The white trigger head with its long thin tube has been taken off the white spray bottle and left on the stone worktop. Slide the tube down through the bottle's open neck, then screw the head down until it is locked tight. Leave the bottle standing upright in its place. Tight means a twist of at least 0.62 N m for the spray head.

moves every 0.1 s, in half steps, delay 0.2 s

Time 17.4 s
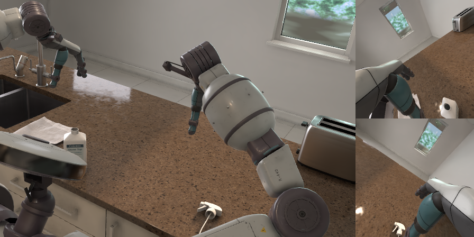C526 R534632527500600501552499586119t521486652i530630654m506630655e578635422 L417633589500600500449500414119t521514652i530370654m506370654e304609518

hold
Ri499500500m500498500
Ri497500500m500476498
Ri494500500m501446482
Ri493500499m502433454
Rm502451448
Rm502479463 L500500500
R500500500
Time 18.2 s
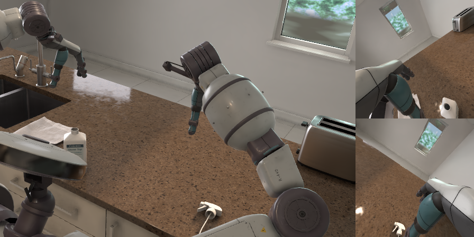C526 R535632527500600501552499586089t521486652i523627654m507565623e578635422 L417633589500600500449500414119t521514652i530370654m506370654e304609518

Rm501498492
Ri499499500m500499494
R500504498500502500500t500503501i499496500 Lt500497501i500503501m500504500
R502510499500506500500t500507501i500493500 Lt500493501i500507501m500507500
R505522495500514500500t500510501i500493499 Lt500490501i500510501m500510500
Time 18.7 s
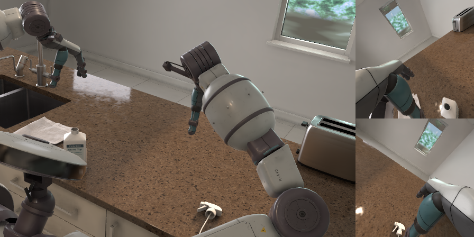C526 R534632527500600501552499586082t521486652i522623655m509554594e578635422 L417633589500600500449500414119t521514652i530370654m506370654e304609518

R510536494500522500500t500511501i500493499 Lt500489500i500510500m500511500
R513548491502528500500t500510500i500493499 Lt500490500i500510500m500511500
R513558489502534499500t500510500i500492500 Lt500490500i500510500m500511500
R514564487502538499500t500511500i500490500 Lt500489500i500511500m500511500
R513566489500540498500t500511500i500489500 Lt500494500i500509500m500505500
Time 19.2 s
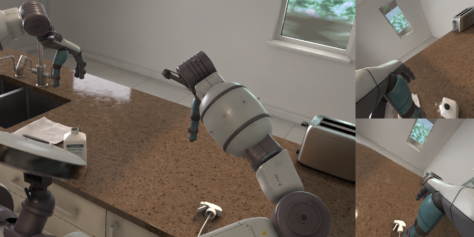C526 R537640525500600502565499576060t522501653i522610655m508554593e579637421 L417633589500600500449500414092t522499653i530386655m506386654e304609518

R515566489500540500500t500511500i500489500e504510499 Lt500495500i500503500m500505500
R515568487500538500500t500510500i500490500 Lt499500500i500499500m500501500
R515566487500538498500t500510500i500495500 Lt500492500i500504500m500503500
R515566487500540498500t500499500 Lt500499500i500501500
R515566489500540498500t500507499i501490499m500500498e502510509 Lt500497500
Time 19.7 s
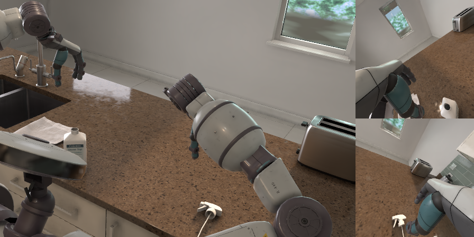C526 R540657522501600503587498550036t522517653i522595655m508554593e581640420 L417633589500600500449500414075t521490653i530394655m506394654e304609518

R515566487500540498500t500500499i500498500m500501500e498494501 Lt500501500i500500499m500501500
R515566487500538498500t500504500e495480495
R514564487500538498500t500502500m500500501e492474498 Li500501500
R515564487502540500500e491476502
R515566487502540500500e490478506
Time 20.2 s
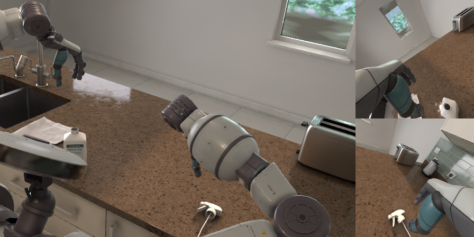C526 R544674519503600504598496518031t521522653i522591655m508555593e581641421 L417633589500600500449500414070t521487653i530397654m506396655e304609518

R515566487500540500500e491482510
R515566487500538498500e492488515
R513560489500536498500e494492517
R513552491500532498500e496496516
R508540492500524500500e497498512
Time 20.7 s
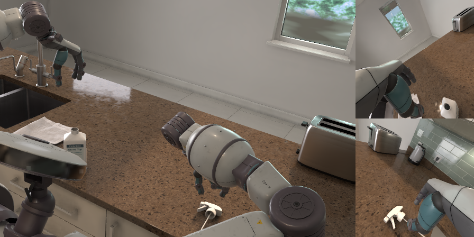C526 R548690516504600504599496483029t522524653i522592655m508554593e579637422 L417633589500600500449500414070t521487653i530397655m506396655e304609518

R507526496500516500500e498500510
R502514499500508500500
R500504500500504500500
hold
R500500500
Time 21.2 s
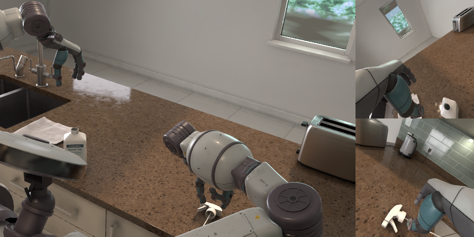C526 R550698515505600504595496468029t522524653i522592655m508554593e578636425 L417633589500600500449500414070t521487653i530397655m506396655e304609518

hold
R500502500t500502500i500498500
R501506502498500501500
R501514504495502505500t500509499i501491499m500500497
R500524508492504508500t500502500i500499500m500501500
R501534511492504508500t500505499i501494499m500500499
R503540513492504506500t500497501i500503501m500500502
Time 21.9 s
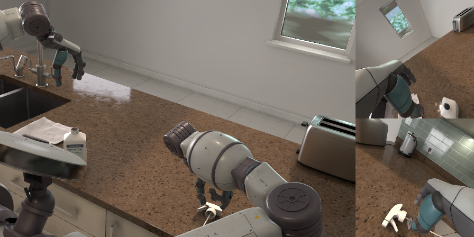C526 R550699515504600502594497467024t522527653i522589655m508554592e578637426 L417633588500600500449500414070t521487653i530397655m506396655e304609518

R503544511494504507500
R503540511497502503500
R503536511i499501500e499508512
R503528511
R502520509500500500500t500503500i500496500
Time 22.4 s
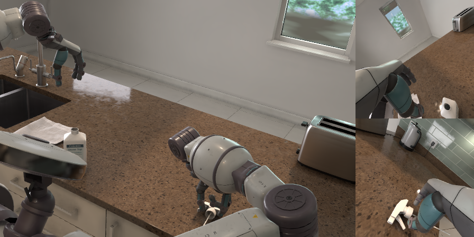C526 R550709518498600496593501464024t522527653i523589655m509554593e579642431 L417633589500600500449500414070t521487653i530397655m506396655e304609518

R503512505t500506500i501493500
R501508502t500502500
Rt501500500i501493500
Rt501499500i501493500
R502502500i501494500
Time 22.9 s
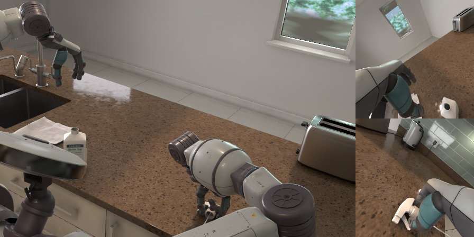C526 R551713520498600496593500464019t521529653i523583655m509554593e578643433 L417633589500600500449500414070t521487653i530397655m506396655e304609518

Ri501493500
Ri501493500
Rt501507499i501493498m500500499
Rt502516497i502487495m500500496
Rt502524494i503480492
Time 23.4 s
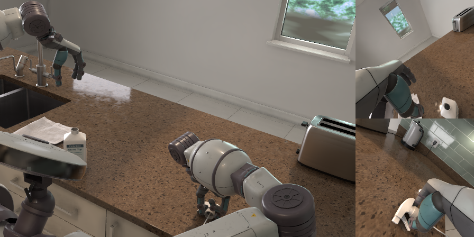C526 R551713520498600496593500464018t521527654i524577656m509554593e579643433 L417633588500600500449500414070t521487653i530397655m506396655e304609518

Rt502524494i503479492m500500496
Rt502516497i502486496m500500496
Rt502513498i502488497m500500496
R500496500t502510498i501491497m500500496 L502500499t500496500i500504500m500504500
R500486500t502512498i501490497m500500496 L507500498499502498500t500493500i500505500m500507500
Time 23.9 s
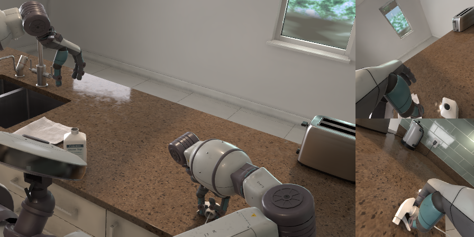C526 R551713520498600496593500464015t520529653i524575655m509554588e578643433 L417633589500600500449500414070t521487653i530397655m506396655e304609518

R500468500t502511498i501491497m500500496 L517502496497506495500t500495500i500505500m500505500
R500452502501498502500m500500496 L524502496496508493500t500496500i500505500m500505500
R495440505503494505500m500500497 L532502494497512489500t500497500i500505500m500505500
R489436510504490509500m500501497 L541500492495514486500t500496500
R482442514507484514500e499480479 L544502490493514486500t500501500i500501500m499500500
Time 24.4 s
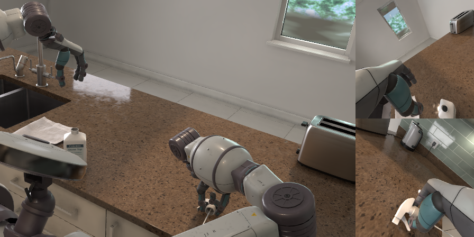C526 R551708520498600496594501465016t521529653i524576655m509555581e578641432 L420633588503600498446500416059t522482653i530403655m506402655e304609519

R476452521509478521500 L546504491493514486500t500493499i500505499m500502499
R473462524513474524500 L546504489494516484500t500499500i500501500m500501500
R469466527512474526500 L546504489494516484500t500497500i500503500m500502500
R469468527514474526500t502513498i502489497 L546504491494516484500t500501500i500498500m500500501
R469470527514472528500t502515497i502486496 L546504491494514484500
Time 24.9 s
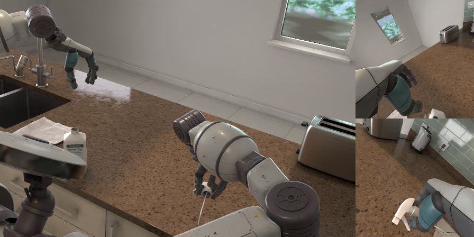C526 R545695524485599501597515480016t521529653i524576655m509556579e578638427 L432634585513599492436503423048t522476653i530409654m506407654e306611523

R470470528514472528500t502517496i503484495 L548504491492514484500m500499500
R470468528514472528500t502519495i503482494 L548502491491516485500
R470468528514472526500t502521495i503481493e507514489 L546504491493516486500
R469470527514472526500t502522495i503479493e506514491 L546506491494514484500
R468470529514472528500e505514495 L546504491494514484500
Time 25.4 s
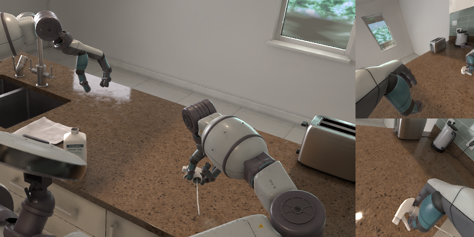C526 R537686531462592505593538505015t521530653i524576655m509556579e580641424 L444634582524596484427507432050t522477653i530407654m506407655e310614529

R468470529514472528500t503522495 L546504491494516484500
R470472530514472528500 L548504491493516486500
R468472529514472528500 L548506491491516485500
R468470531514472528500 L548504491491514485500
R468470531514472528500 L546504491494514484500
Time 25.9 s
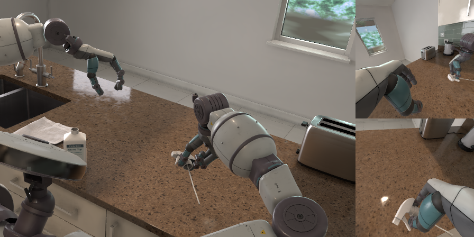C526 R528678538442581503578554532015t520530653i524575655m509555578e582645423 L456635579533591475420513442050t522477653i530407654m506406655e314617535

R468470531514472528500 L546504491494514484500
R468472531514474528500e501524521 L546504491494516484500
R468472531514474528500e498520526 L548504491494516484500
R468470531514472528500 L548506491493516486500
R466472531514472528500 L548506491491514485500
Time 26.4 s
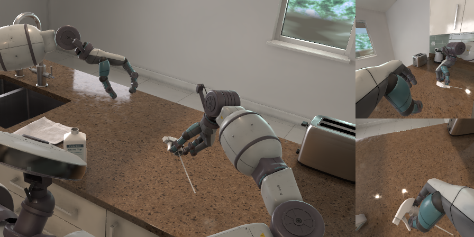C526 R519670545425566495553565555015t520530653i524576655m509555578e582651428 L468636576540585465415520451050t522477653i530407654m506406655e321621542

R465470533514472528500 L548504491492514484500
R466472531512474528500 L548506489494516484500e533538541
R466470531512472528500 L548504491494516484500e536548546
R468474529512474526500 L545504493493514486500e536556546
R472480528511478523500 L539508493493512488500e534554539
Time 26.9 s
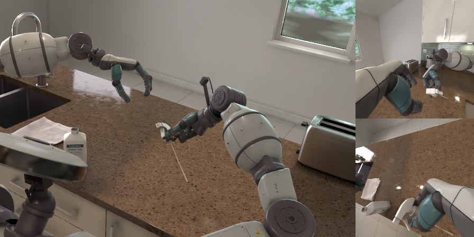C526 R510662552415549482522566572015t520530653i524575655m509555578e580657438 L480636573545578455412529462050t522477653i530407654m506406655e329628551

R478482521508484518500 L531506493494510490500e529548532
R486486513505490512500 L520502495496506493500e519534521
R490492506502494507500 L509500496e511522513
L503498497e503510505
Rt504515497i502486496 Le502500500
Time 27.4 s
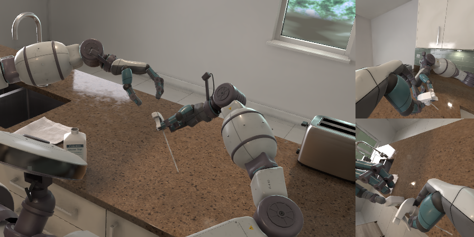C526 R504656558412536470498562579015t520530653i524575655m509555578e577662448 L489637572547571448412535469050t522477653i530407654m506406655e337639560

Rt503510498i501491497
Rt503510498
L500500500500502500500t500498500i500501500m500502500
L500502498502504499500t500497500m500501500
L505508495505506497500t500490499i500506499m500504499e510520511
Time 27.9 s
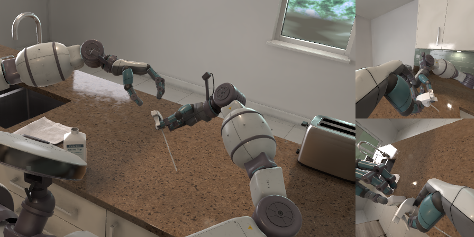C526 R504656558412535469497561579016t522529653i524576655m509555578e577663449 L489637571547571447412535469050t522477653i530407654m506406655e337640560

L513514491507512496500t500500501i500499500m500501500e516538518
L517520488508518494500t500494500i500504500m500503500
L520524484511522490500t500504501i500499501m500499501
L523528481513522491500e535542523
L524530477510520492500m500499500e535548523
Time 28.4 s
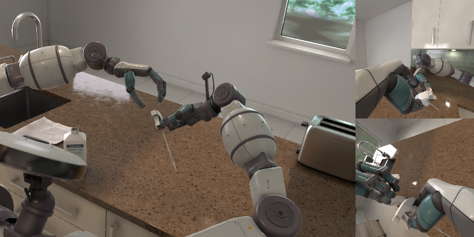C526 R503656558412535469497561579016t522529653i524576655m509555578e577663449 L491639569545572447411539478043t521473653i530409654m506409654e341645563

L522532477507514496500t500497500i500502500m500503500e527538517
L517528482503508497500t500494500i500505500m500506500
L513522483t500494500i500505500
L509514488t500495500i500505500m500506500
Rt500510498 L506510493t500495500i500505500m500506500
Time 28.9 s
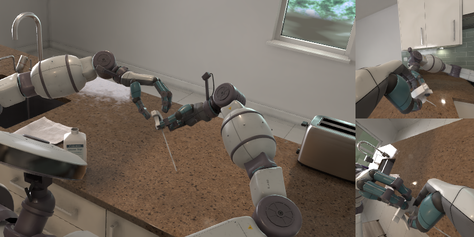C526 R504656558412535469497562579016t522529653i524576655m509555578e577663449 L496647565541574447411545494039t522472654i530412655m506412655e347654568

Lt500495500i500505500m500506500
L500502500t500495500i500505500m500506500
Lt500495500i500505500m500506500
Lt500495500i500505500m500506500
Lt500500499i500506500m500501499
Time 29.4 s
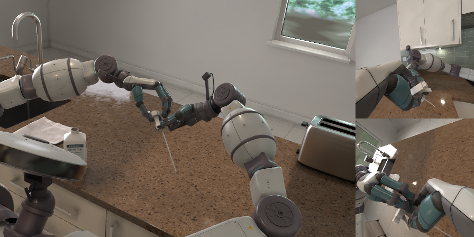C526 R504656558412535469497562579016t521529653i524576655m509555578e577663449 L498649563541573446411546494023t522464654i529420655m506421655e348655568

Lt500492498i500504499m500503498
Lt501480494i500510496m500507497
Lt503469489i500516493m500510496
Lt503468488i500518493m501511496
hold
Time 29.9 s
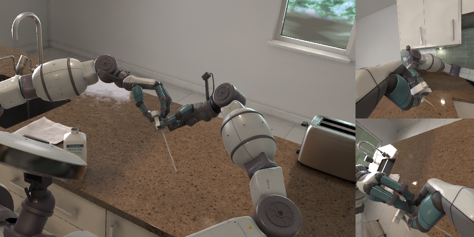C526 R503656558412535469497562579016t521529653i524576655m509555578e577663449 L497649563541573446411546494018t522462654i530424655m506423655e348655568

Ri501491498 Lt503470489
Rt501505499i501496499 L500500500m500512495
Rt500500499i500501500
Rt500499500
hold
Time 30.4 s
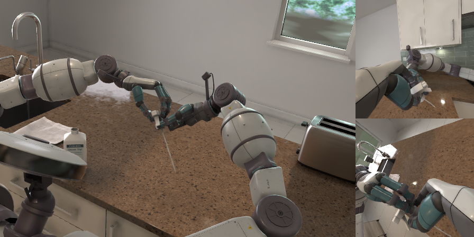C526 R503656558412535469497562579016t521529653i524576655m509555578e577663449 L497649563541573446411546494017t522461653i530424654m506423655e348655568

Rt500499500i500501500
Rt500499500
Rt500495500i499506500m500500502
Rt501494500i499510500m500499506
Ri499509500m500500507
Rt501495501i499505500m500500507
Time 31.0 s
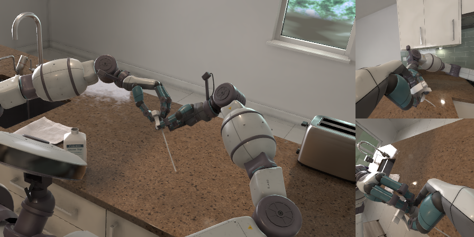C526 R503656558412535469497562579022t520526653i523581655m509555580e577663449 L497649563541573446411546494017t522461653i530424654m505424655e348655568

Rt502496501m500500507
Rt502496501i500501500m500500503
R506498500i500501500m500500503 L500498502
R516498502m500500503 L497492503
R533498506502500500500t502497500 L490484506501498502500
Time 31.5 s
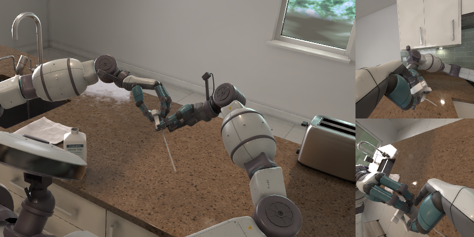C526 R504656558412535469497561579028t521523653i522589655m509555589e577663449 L497649563541573446411546494017t522461653i530424654m505424655e348655568

R547498510 L482474508503496505500
R542504514506498500500t500502500m500500501 L467466510504490507500
R518514519511496497500t499502500i499502500 L450460510507484512500
R475528525519492497500t499498500i499506500 L432458510510476517500
R437538528524490496500t499494500i499509500 L421460509511472521500
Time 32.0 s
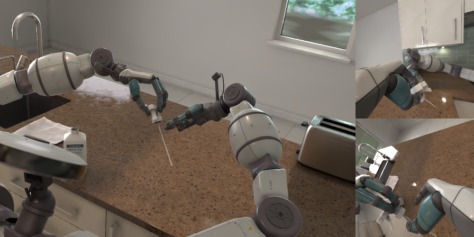C526 R512656560412536469496559581031t522521654i522589655m509554592e577664449 L493644565541576449410542490017t522461653i530424654m505424655e345651566

R412548530528490497500t500490500i500511500e493530521 L416462508511470523500
R404550530530490497500t500489500i500511500e490530524 L418464508512470526500
R402552529530490497500t500488500i500511500e487532526 L418464506512468526500e447456456
R400550529530490497500t500489500i500511500 L420460507514468526500
R400556529530492497500t500490500i500510500 L418466506512470526500
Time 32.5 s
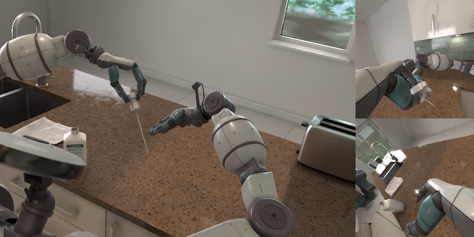C526 R495667568416546471490540591048t521511654i521603655m509555593e575670455 L473635568536587466408527471017t522461653i530424654m505424655e329638556

R400554529530492497500 L419462509512470526500
R402552529530492497500t500498500e476534539 L419466509512470526500
R402552529530490497500t500501500e473530541 L420464507514470526500
R407548526528490497500 L420464507512470526500
R418546523526492496500 L420464507512470526500
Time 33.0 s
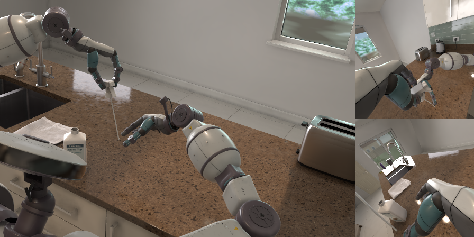C526 R471680576420556477483517597065t521499654i521615655m509555593e570680464 L452626571524596483415512449017t522461653i530424654m505424655e318629546

R437532520519496499500 L424468508512470526500
R460522513513498499500 L429472505512472526500e492472475
R478512507508498500500 L441480504511476523500e496478483
L455490505508482518500
L472500503505490512500
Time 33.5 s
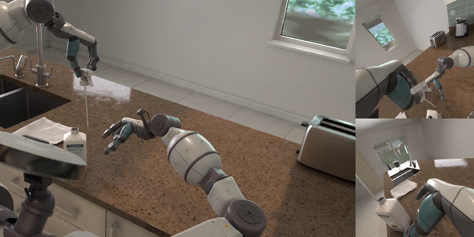C526 R455689581423561482478501597064t521500654i521615655m509555593e564686472 L432619573507600497429502429017t522461653i530424654m505424655e313622537

L487506503502496507500
L496506501
L500504500
hold
hold
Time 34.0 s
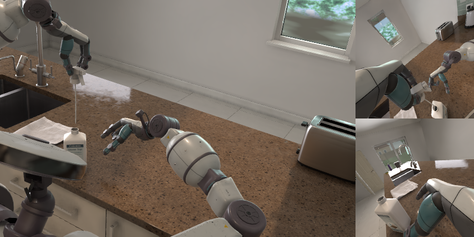C526 R454690581423562482477500597064t521500654i521615655m509555593e564687473 L426619574500600500434500424017t522461653i530424654m505424655e311621536

hold
Ri500501500m500500502
Rt500496500i502505500m499502517
Rt500491500i506510500m498517542
Rt500488499i508512499m497554556
Rt500490498i506509498m498564542
Rm499552519
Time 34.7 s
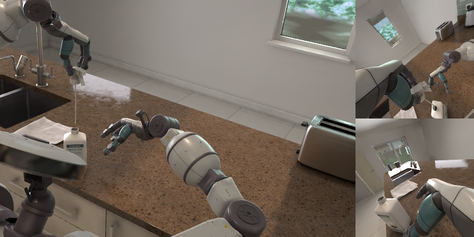C526 R454690581423561482477500597072t521496654i524621655m508556612e564687473 L427619574500600500434500425017t522461653i530424654m505424655e312620536

Rm500530502
Rm500514500
hold
R494502499
R488506497m500501500 L500502500
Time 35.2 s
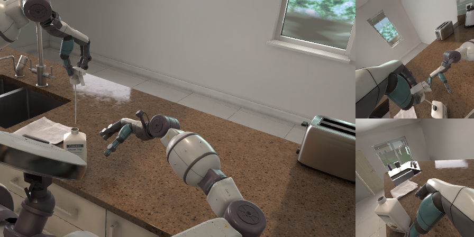C526 R454690581423561482477500597119t521486652i529625655m506628654e564687473 L427619574500600500434500425017t522461653i530424654m505424655e312620536

R472512495 L500504500502500500500
R459518492t500505501i501502499 L498508500
R443524488t500508502i501499500m500496500 L498512500504500501500
R435528486t500510501i500496500m500493500e485496519 L498518500503500503500
R434526486t500511501i500495499m500490500 L500524498503500503500
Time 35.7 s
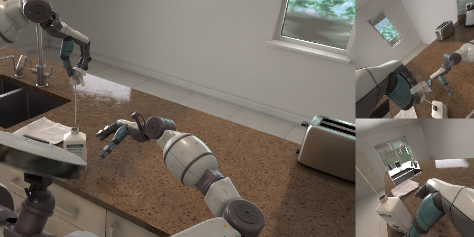C526 R449692580423561482477500597119t521487652i529625655m506630655e563687474 L427619574500600501434501425017t522461653i530424654m505424655e311621536

R437522487t500511500i500497498m500489500 L500530500
R446518487t500510500m500489500 L500538500502496500500
R453514488t500509500i500497499m500489500 L498548501502492500500
R467510492t500503500i500494500m500495500 L498558501500486500500
R477506494500498500500t500503500i500496500m500495500 L497564503500478500500e488522505
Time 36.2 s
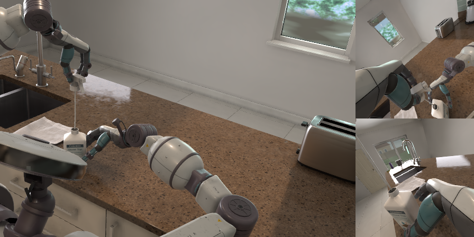C526 R434698577423561482477500597091t521504654i530616655m506616655e559687478 L426626574498600503435501424017t522461653i530424654m505424655e309623536

R488502497i500496500m500495500 L497568503500472500500
Ri500496500 L499572504500468500500
Rt500502500m500495500 L498572501500466498500
Rt500502500i500496500m500495500 L496568499501468496500
Rt500503500i500496500m500495500 L492562498502470492500
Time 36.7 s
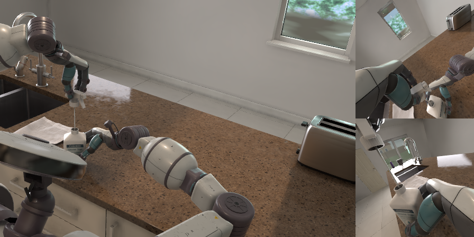C526 R428699576423562482477500597078t521509654i530609655m506606655e557686480 L426642575497600503451501413017t522461653i530424654m505424655e307628536

Ri500496500m500495500 L490554500501474488500t503470489i499519493e483530502
Rt500503500i500496500m500495500 L488546499501478486500e479536501
Rt500503500i500496500m500495500 L488540497501482486500
Rt500503500i500495500m500495500 L490528498502486490500
R500500500t500504500i500495500m500495500 L495516497502492492500
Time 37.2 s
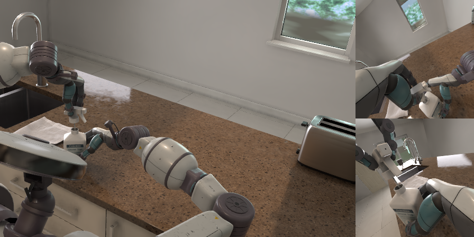C526 R429699576423561482477500597068t521512654i530603655m506599655e557686480 L424657575504600504474505404017t522461653i530424654m505424655e303633536

Rt500504500i500495500m500495500 L498508500501496496500
Rt500504500i500495500m500495500
Rt500504500i500495500m500500499 L500502500
Rt500500499i500494500m500501500
Ri500494500
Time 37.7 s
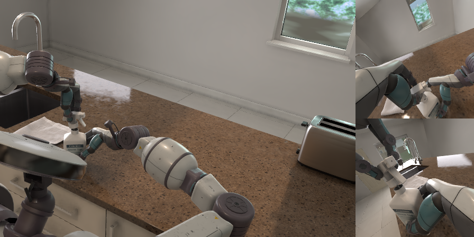C526 R429699576423561482477500597057t521517654i529596655m506593655e557687480 L423661574510599506481508402017t522461653i530424654m505424655e300637536

Rt500502500i500499500m500499500
Rt500511499i500494499m500496499
Rt501520498i500490498m500494498
Rt502524497i500487497m500493498
Rt502524496i500485496m500492498
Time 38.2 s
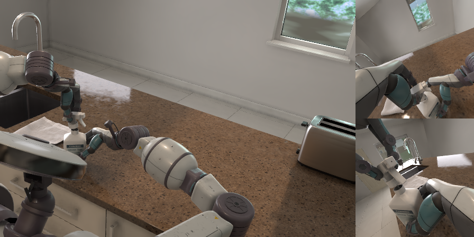C526 R429699576423561482477500597055t521517653i529592655m506593654e557687480 L423661574510599506481508402017t522461653i530424654m505424655e300637536

Ri500485497
hold
hold
L500504500
L500510498
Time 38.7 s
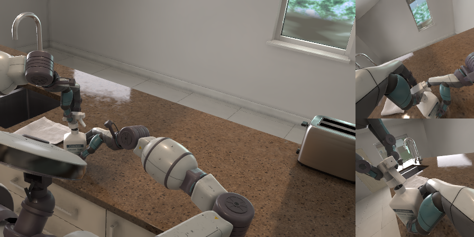C526 R429699576423561482477500597052t521519653i530592655m506592654e557687480 L423661574510599506481508402017t522461653i530424654m505424655e300637536

L499514496498500500500
L501512496
L500508500500502500500
L502506500502506500500
L502504500500508500500
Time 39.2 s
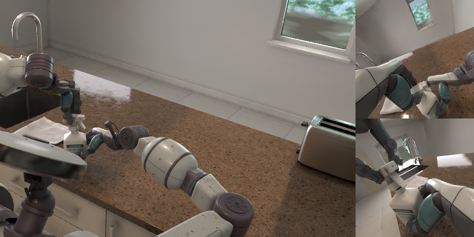C526 R429699576423561482477500597052t521519653i530592655m506592654e557687480 L423664574510599505481507402017t522461653i530424654m505424655e300638536

L504504501500510500500
L508504502500510500500
L510504502502510500500
L510506502501510504500
L512506503497510512500
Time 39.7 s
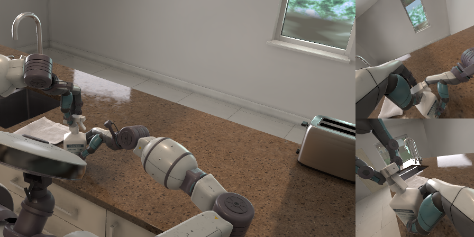C526 R428699576423561482477500597052t521519653i530592655m506592654e557687480 L424664574510599505475508404016t522461653i530424654m505424654e299639536

L512502503496510517500
L512502503495510519500
L506504501497510514500
L500504500498510508500
L496504499500508502500
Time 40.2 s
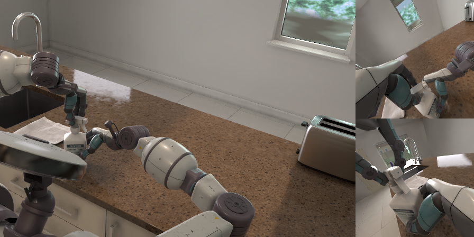C526 R429699576423561482477500597052t521519653i530592655m506592654e557687480 L426665574500600503466503406016t522461653i530424654m505424654e304635537

hold
hold
L500500500500502500500
L500504500500508500500
L498506500500518500500
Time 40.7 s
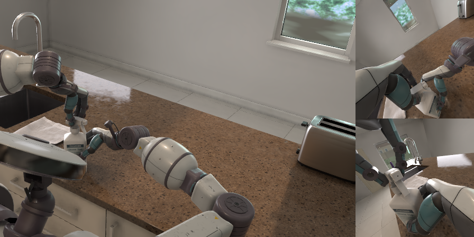C526 R429699576423561482477500597052t521519653i530592655m506592654e557687480 L426666574497600502461501408016t522461653i530424654m505424654e304634538

L499506498500534500500
L499506498500552500500e472548497
L498506500500572500500
L498506501498588500500
L496506499498596500500
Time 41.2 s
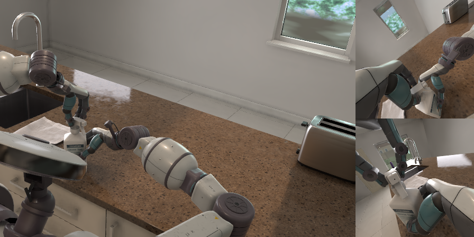C526 R429699576423561482477500597052t521519653i530592655m506592654e557687480 L426666574497600503442501419016t522461653i530424654m505424654e301640537

L498504500499596498500
L498504500499596498500e510522517
L498506501498596500500
L498504501498598500500
L500504500498604501500
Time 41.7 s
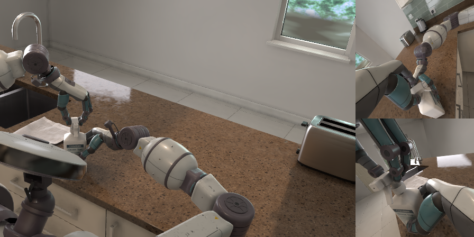C526 R429699576423562482477500597052t521519653i530592655m506592654e557687480 L425666574501600505401501483016t523461653i530424654m505424654e298648538

L500504500498608501500e571482553
L501504502498612501500
L500504502498614501500
L500504502500614502500t501470489m501510496
L502504500500608502500
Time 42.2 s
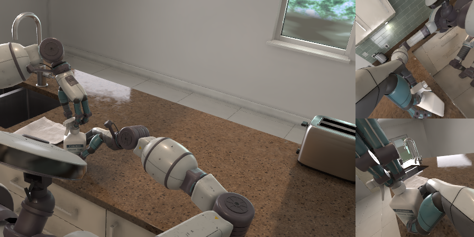C526 R429699576423562482477500597052t521519653i530592655m506592654e557686480 L425667574504600502424501565016t523461653i530424654m505425654e311646548

L502504500500580502500e574488535
L502504500499548504500t500477492i499515495m501508497
L498504501500520502500t500492498i500505499m500503499
R498500500 L500504500500508502500t500501500i500499500m499500500
Lm500499500
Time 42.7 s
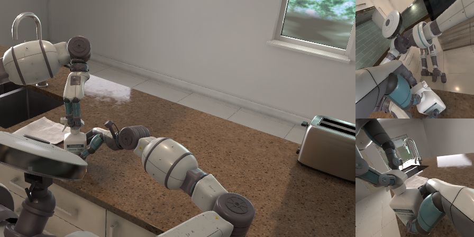C526 R429699576423561482477500597052t522519653i530592655m506592654e557687480 L425667574505600499490501599017t523461653i529424654m506424654e329641557

Li500499500m500499500
Lt499500500m500499500
Lt500503500i500497500m500497500
Lt499505500i500495500m500493500
Li500495500m500494500
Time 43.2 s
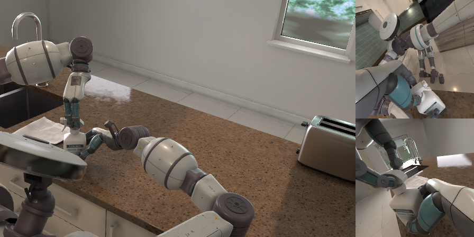C526 R428699576423561482477500597052t522519653i530592655m506592654e557687480 L425667574504600499493502600021t523463653i529421655m506423655e330641558

Lt499502500i500498500m500497500
L500496500
L500484500t499503500i500497500m500497500
L502468500500498500500
L502460500501492504500
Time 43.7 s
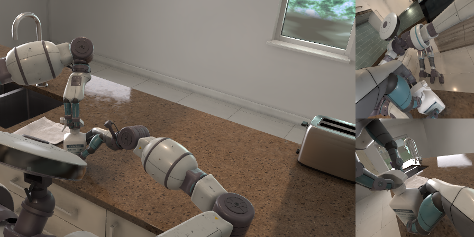C526 R429699576423561482477500597052t522519653i530592655m506592654e557687480 L425667574504600499493502600031t522468653i530416655m506417655e330641558

L502460500502478509500
L502472499502442507500
L500484500501404502500e426508465
L496494501500380500500e399522452
L496498501500376498500
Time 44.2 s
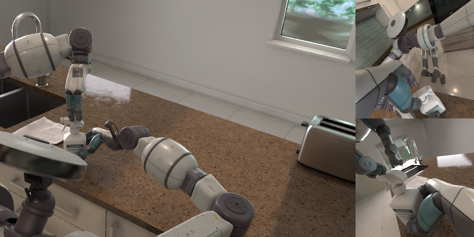C526 R429699576423561482476500597052t522519653i530592655m506592654e557687481 L426659574500600500475500597036t521470653i530413655m506414655e330637556

L500498500500380498500
L500498498501384496500e413526445
L499500498501390496500
R500500500 L498502500503396497500
L500500500503400497500
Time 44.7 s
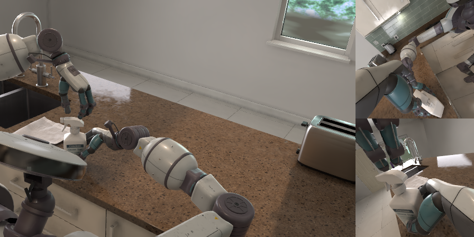C526 R429699576423561482477500597052t522519653i530592655m506592654e557687480 L425658574498600500405498530036t521471653i530413655m506414655e308641544

L502500499502402499500e475496475
Rt500523496m500491498 L500500498502402499500
L500502500502402499500
L500500500502402499500
L500500500502400500500e535434498
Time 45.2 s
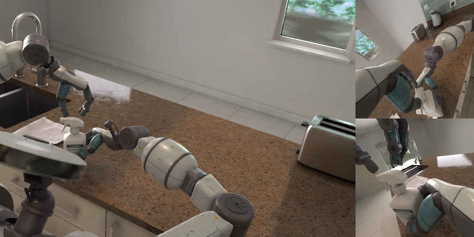C526 R428699576423561482477500597052t521519653i530592655m506592654e557687480 L425658574499600499415499447036t521471653i530413655m506414655e299641536

L502500499503396503500
L502502500503396503500
L502508499503422503500e559430504
L500518500501454502500
L498532501501482502500
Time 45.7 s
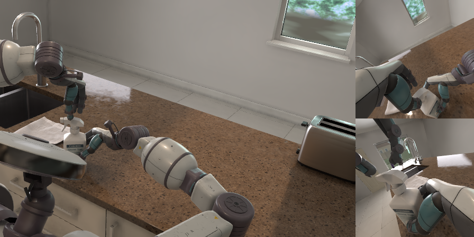C526 R428699576423561482477500597052t521519653i530592655m505592654e557687480 L425658574501600499486499401036t521471653i530413655m506414655e308623535

R498500501 L498536501t500497500i500502500m500502500
L500532500t500493500i500505500m500506500
R500500500 L500522498i500505500
L500512500t500494500i500506500m500506500
Lt500495500i500506500m500506500
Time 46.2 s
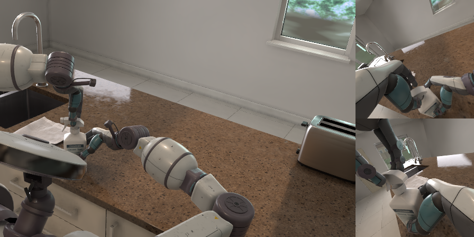C526 R428699576423562482477500597052t521519653i530592655m505592654e557687480 L425665574500600500507500400032t521468654i530415655m506416655e312620536

Lt500495500i500506500m500506500
Lt500500499i500501500m500506500
Lt500495499i500504499m500502499
L500502500500502500500t501483494i500511496m501505497
L498502500500520500500t503471491i500518494m501507496
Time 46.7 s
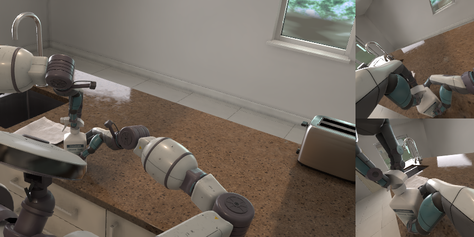C526 R429699576423561482477500597052t521519653i530592655m505592654e557687480 L425666574500600500507500400020t522463654i530421655m505424655e312621536

L498502500498544500500t503469489i500520493m501509496
L498502500498572500500m500510496
L500502500498592500500e437590497
L500502500500602498500
L500502502499602498500
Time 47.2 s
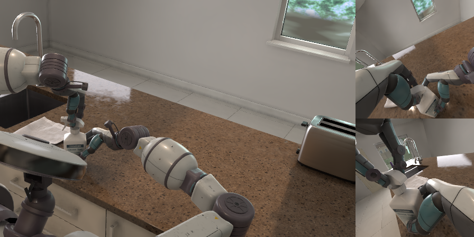C526 R429699576423561482477500597052t521519653i530592655m505592654e557687480 L425666574499600500480500402017t522460653i530423655m506424654e306628536

L500502502499598498500
L502500500498596500500
L502500500498594500500
L502500500498594500500e515516522
L500500500496596499500
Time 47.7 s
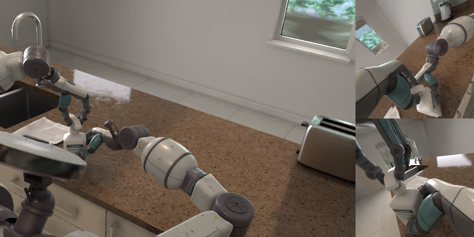C526 R428699576423562482477500597052t521519653i530592655m505592654e557687480 L425667574499600501413500450017t522460653i530423655m506424654e297644535

L500500500498600500500
L502500500498604500500
L502500499498608501500e574478551
L502500499498610501500
L502500500498612501500
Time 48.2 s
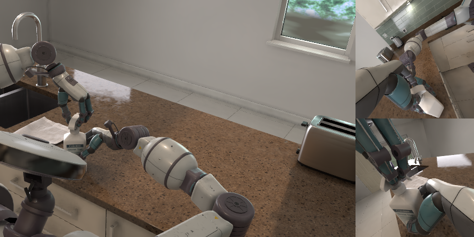C526 R429699576423562482477500597052t521519653i530592655m505592654e557686480 L425667574500600501405500531017t522461653i530423655m506424654e304644542

Rt502523496 L502500500499612504500
L502500499499602504500e595484548
L502500499499586504500
L500500500499556504500
L500500500499526504500
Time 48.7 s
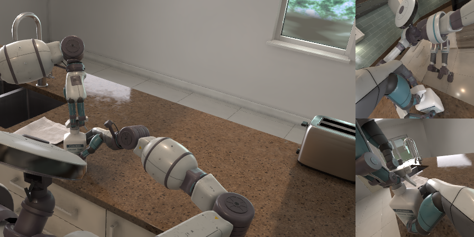C526 R429699576423562482477500597052t521519653i530592655m505592654e557686480 L425667574501600500468500595017t522461653i530423655m506424655e325639554

hold
L498500500
hold
hold
L500500500
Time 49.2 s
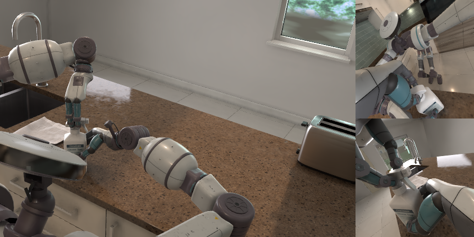C526 R429699576423562482477500597052t522519653i530592655m505592654e557687480 L425667574500600499493501600017t522461653i530423655m506424654e332638558

L498500500
hold
hold
hold
Lt502480494i499513496m501506498
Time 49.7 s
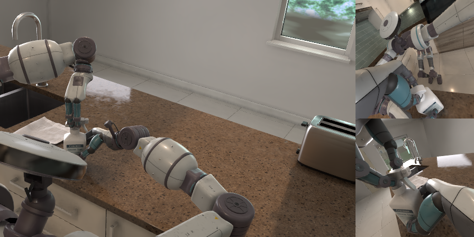C526 R429699576423561482477500597052t522519653i530592655m505592654e557687480 L425667574500600499493501600017t522461653i530423655m506424654e332638557

Lt500495499i500503499m500502499
Lt500501500i500499500m500499500
hold
Lt500501500i500499500m500499500
Lm500499500
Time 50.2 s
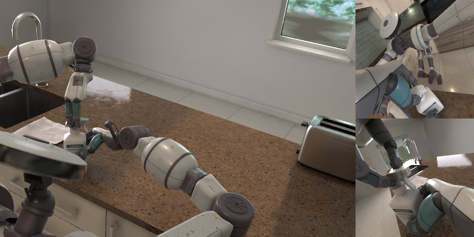C526 R429699576423562482477500597052t522519653i530592655m505592654e557687480 L425667574500600499493501600019t522462654i530421655m506423655e332638557

Lt500503500i500497500m500496500
Lt500505500i500495500m500495500
hold
Lt500502500i500499500
L500496500
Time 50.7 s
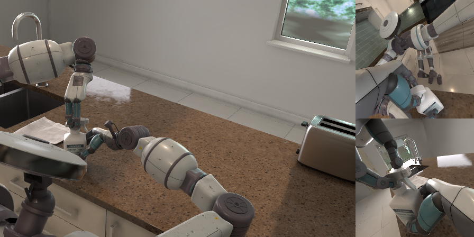C526 R429699576423561482477500597052t521519653i530592655m505592654e557687480 L425667574500600499493501600026t522465654i530418655m506419655e332638557

L500482500t500503500i500498500m500496500
L500468500502498500500
L500462500502492500500
L500466500500472500500
Rt500523496m501492498 L500476500500432500500
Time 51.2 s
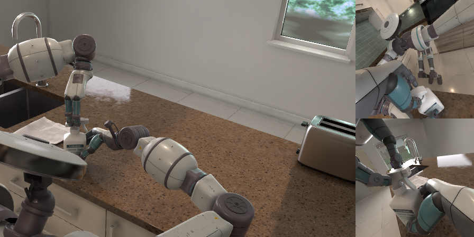C526 R429699576423561482477500597052t521519653i530592655m505592654e557687480 L425664574500600500492500600034t521469654i530415655m506414655e333637557

L498486501500398500500
L494494499500380498500
L496498499501376496500e392532444
L498500500501382496500
L500500500501388496500
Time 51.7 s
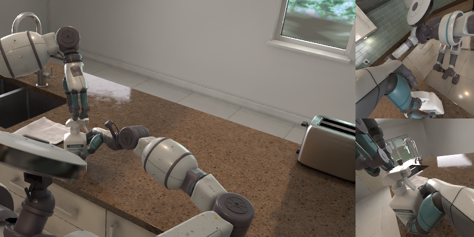C526 R429699576423561482477500597052t521519653i530592655m506592654e557687480 L425659574498600500436499577036t521470654i530414655m506413655e319636550

L500500500500394498500
L500500498502398499500
L500500498502400499500e463506468
L500500498503402497500
L500500500503402497500
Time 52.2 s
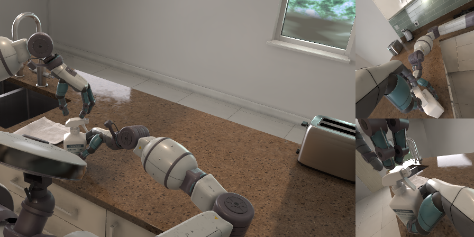C526 R428699576423561482477500597052t521519653i530592655m506592654e557687481 L425659574498600499400498493036t521470654i530414655m506413655e301640538

L500500500502402499500
L502500499502402500500e521444491
L502500499501400502500
L502502500501396502500
L500502500503398503500e568404498
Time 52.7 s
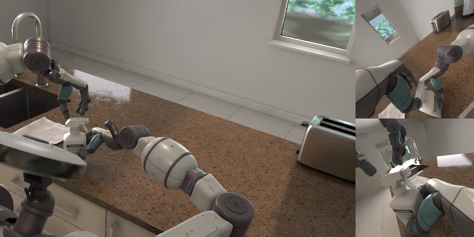C526 R428699576423561482477500597052t521519653i530592655m506592654e557687481 L425658574501600499439499421036t521470654i530414655m506413655e299634533

L500510498503424503500
Rt502523496m500491498 L500522500503458503500
L498534501501482502500
L498536501t500496500i499503500m500503500
L500530500t500493500i499506500m500506500
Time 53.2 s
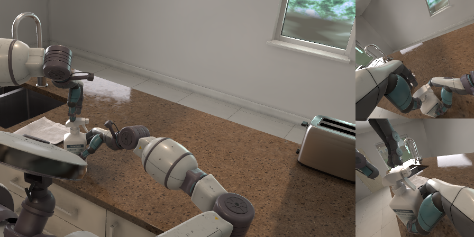C526 R429699576423561482477500597052t521519653i530592655m506592654e557687481 L425660574501600500505500400036t521470654i530414655m506413655e311617533

L500522500i500506500
Lt500494500i500507500m500506500
L500504500t500495500i500507500m500506500
Lt500500499i500507500m500506500
Li500502499m500506499
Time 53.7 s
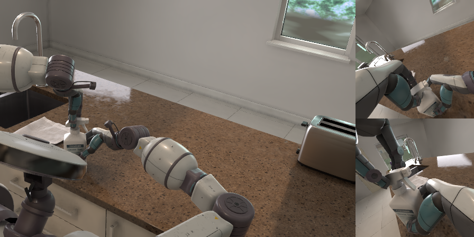C526 R429699576423561482477500597052t521519653i530592655m506592654e557687480 L425667574500600500507500400023t522464654i530420655m506420655e312617534

Li500501499m500506500
L500502500500504500500t501492499i500507498m500502499
L500500498500524500500t502481495i500515496m501504497
L500502498500548500500t503470491i499521493m501507496
L500502500498576500500t503468489i499523492m501509496e440582502
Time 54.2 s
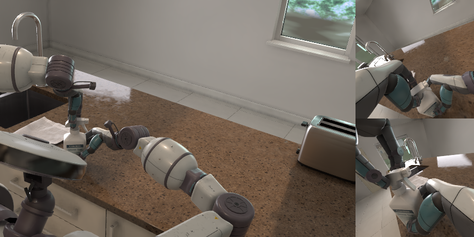C526 R428699576423561482477500597052t521519653i530592655m506592654e557687480 L425667574500600500506500400019t521465653i530424655m505426655e312618534

L498502501498594500500t503469489
L498502501498602500500i500523491
L498502500499600498500
L500502500499598498500
L500502500499596498500
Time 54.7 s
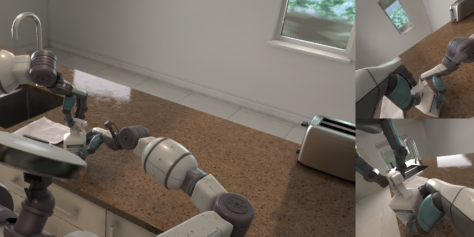C526 R429699576423562482477500597052t521519653i530591655m506592654e557687480 L425667574499600500446500416016t522462653i529424655m506426654e300635534

L500502500498594500500e504530517
L500502500498594500500
L500502502498592500500
L500502500498580500500
L500502500498564501500
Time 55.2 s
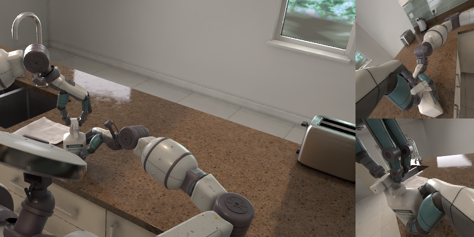C526 R428699576423562482477499597052t521519653i530591655m506592654e557687480 L425667574500600501402500482016t521462653i530425655m506426654e297644536

L500500498498554501500
L500502500498552501500
L500502500500552502500
L500502500500552502500t497470489i500525491m500505498
L500502498500552502500
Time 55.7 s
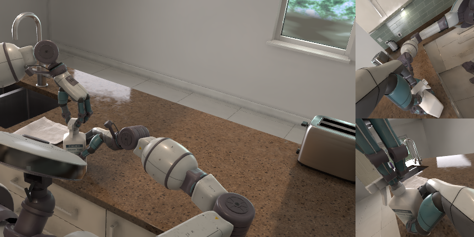C526 R429699576423562483477499597052t523518653i530591655m506591654e557686480 L425667574501600500407501537016t526463653i529423655m506429654e305642542

R498500500498498500500 L499502498500552502500t494469489i500524491m500502499e544494530
L499504498500544502500t492469489
Rt498525496m500495499 L498504500500532502500
L498504500500524502500t489470489i501525491
L499504498500520502500
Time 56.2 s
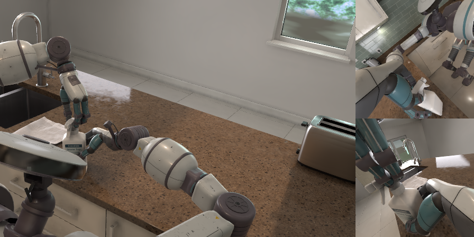C526 R429699576423562484479499598052t524517653i530591654m506590654e558686480 L425667574501600500429501570015t530463653i529422656m506431652e314640548

Rt496525496 L500504498500520502500t487470488i501526490
L500504500500522502500
L500504500499522504500t485470488m500499500
L498504500500522502500
R500500500500500500500 L500500500500494500500
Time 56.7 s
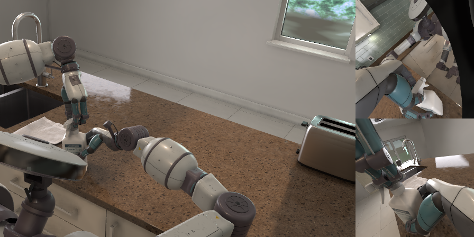C526 R429699576423562484479499598052t524517654i529591654m506590654e558685480 L425667574501600500441501580015t531462653i528421656m506431652e318639550

Lt484471488m500504498
Rt495525495
R498500500 L499500498t484471488
hold
L500500498500498500500t494484495i501515496m500503499
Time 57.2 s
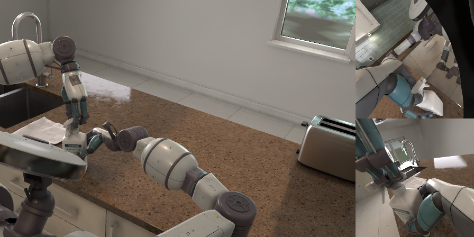C526 R428699576422562486482499598052t524517654i529591654m506590654e558685479 L425667574502600500439501579015t529462653i528421656m506431652e317639550

Rt494525495 L499500498500484500500t499498500i500501500m500501500
Rt497514499i501492499m500497500 L498500500500472500500t500501500i500499500m500499500
Rt501501500i500499500m500499500 L498500501500464500500
Rt503498500i500500499m500499499 L500502502500462500500t499500500i500499500m500499500
Ri499500500 L498502500500460500500t500501500m500499500
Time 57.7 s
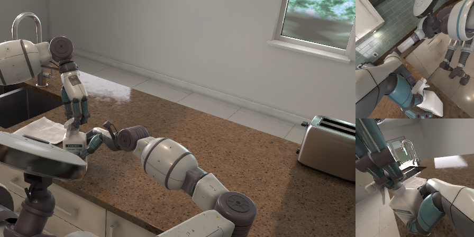C526 R429699576423562485481499598053t521518653i530592655m506592654e558685480 L425667574502600500431501572018t529463654i528420656m506430653e315640548

Rt501499500i499500500m500500499 L498496500500466500500t500504500i500495500m500496500
Rt500499500i500501500m500501500 L498490500t497507499i501494499m500488500
R504498501t500496500i500504500m500505500 L500482500t495510499i501492498m500482500
R510496502t499494500i501511500m500512501 L500470500t494510500i501492499m500479500
R521492507t498493500i500512500m500513501 L494454500t496500500i501501500m500496501
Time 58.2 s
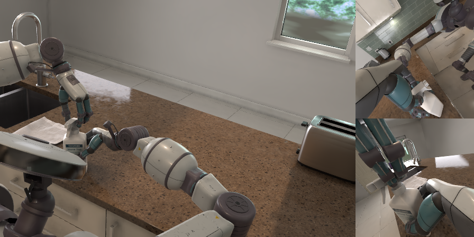C526 R429699576423562484479499598057t524515653i529593655m506592654e558686480 L425666574501600500414501550028t528468654i528416656m506423653e308641544

R535488509t498492500i501512500m500513501 L484440498t498500500i501501500m500501501
R550480513t499491500i500510500m500511500 L470432495t499502500i500498500m500502501
R564472518t499492500i500509500m500509500 L454428493t499507500i500492500m500495500
R571462522t500496500 L446430493t499510500i500490500m500491500e483500485
R575454523 L444438494t500511500i500489500m500489500
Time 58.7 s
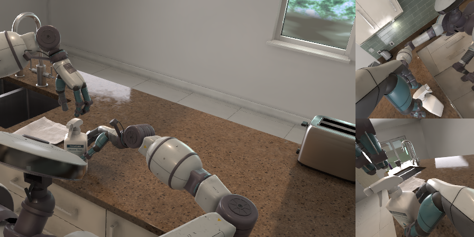C526 R435697578423562484479499598084t522505654i530609655m506609655e560686478 L422654574501600500414501550043t522474653i530412655m506410654e309637543

R571450520t500501500e512484486 L454452495t500509500i500492500m500491500
R564452518e509482490 L468466496t500504500i500495500
R550458514e506482493 L482480498
R533472508
R521482507
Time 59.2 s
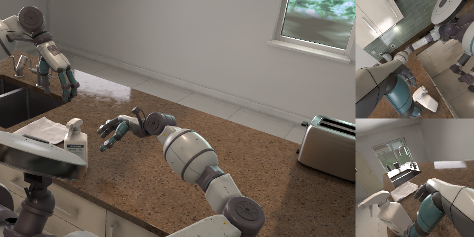C526 R453685582423562484479499598093t522501653i530614655m506614655e563684474 L410640573502600500413501550069t521487653i530398655m506397654e305637540

hold
hold
R498500500
hold
hold
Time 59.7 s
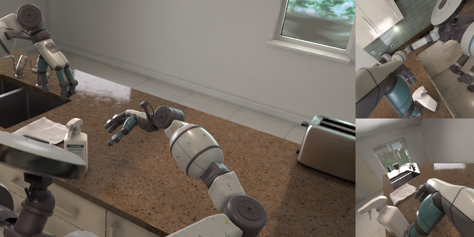C526 R458682584423562484479499598093t521501653i529614655m506614655e563683473 L410639573501600500414501550070t521487653i530397655m506397654e305636539

hold
hold
hold
hold
L502500500
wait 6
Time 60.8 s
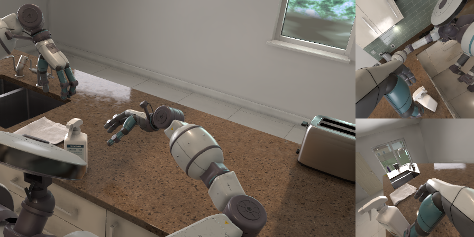C526 R458682584423562484479499598093t521501653i530615655m506614655e563683473 L410639573501600500414501550070t521487653i530397655m506397654e305636539

hold
hold
hold
hold
hold
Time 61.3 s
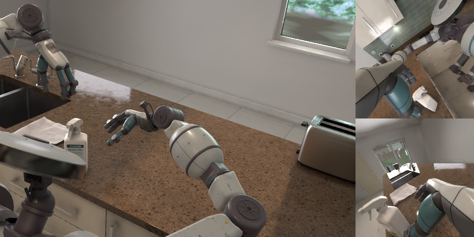C526 R458682584423562484479499598093t521501653i530614655m506614655e563683473 L410639573501600500414501550070t521487653i530397655m506397654e305636539

done
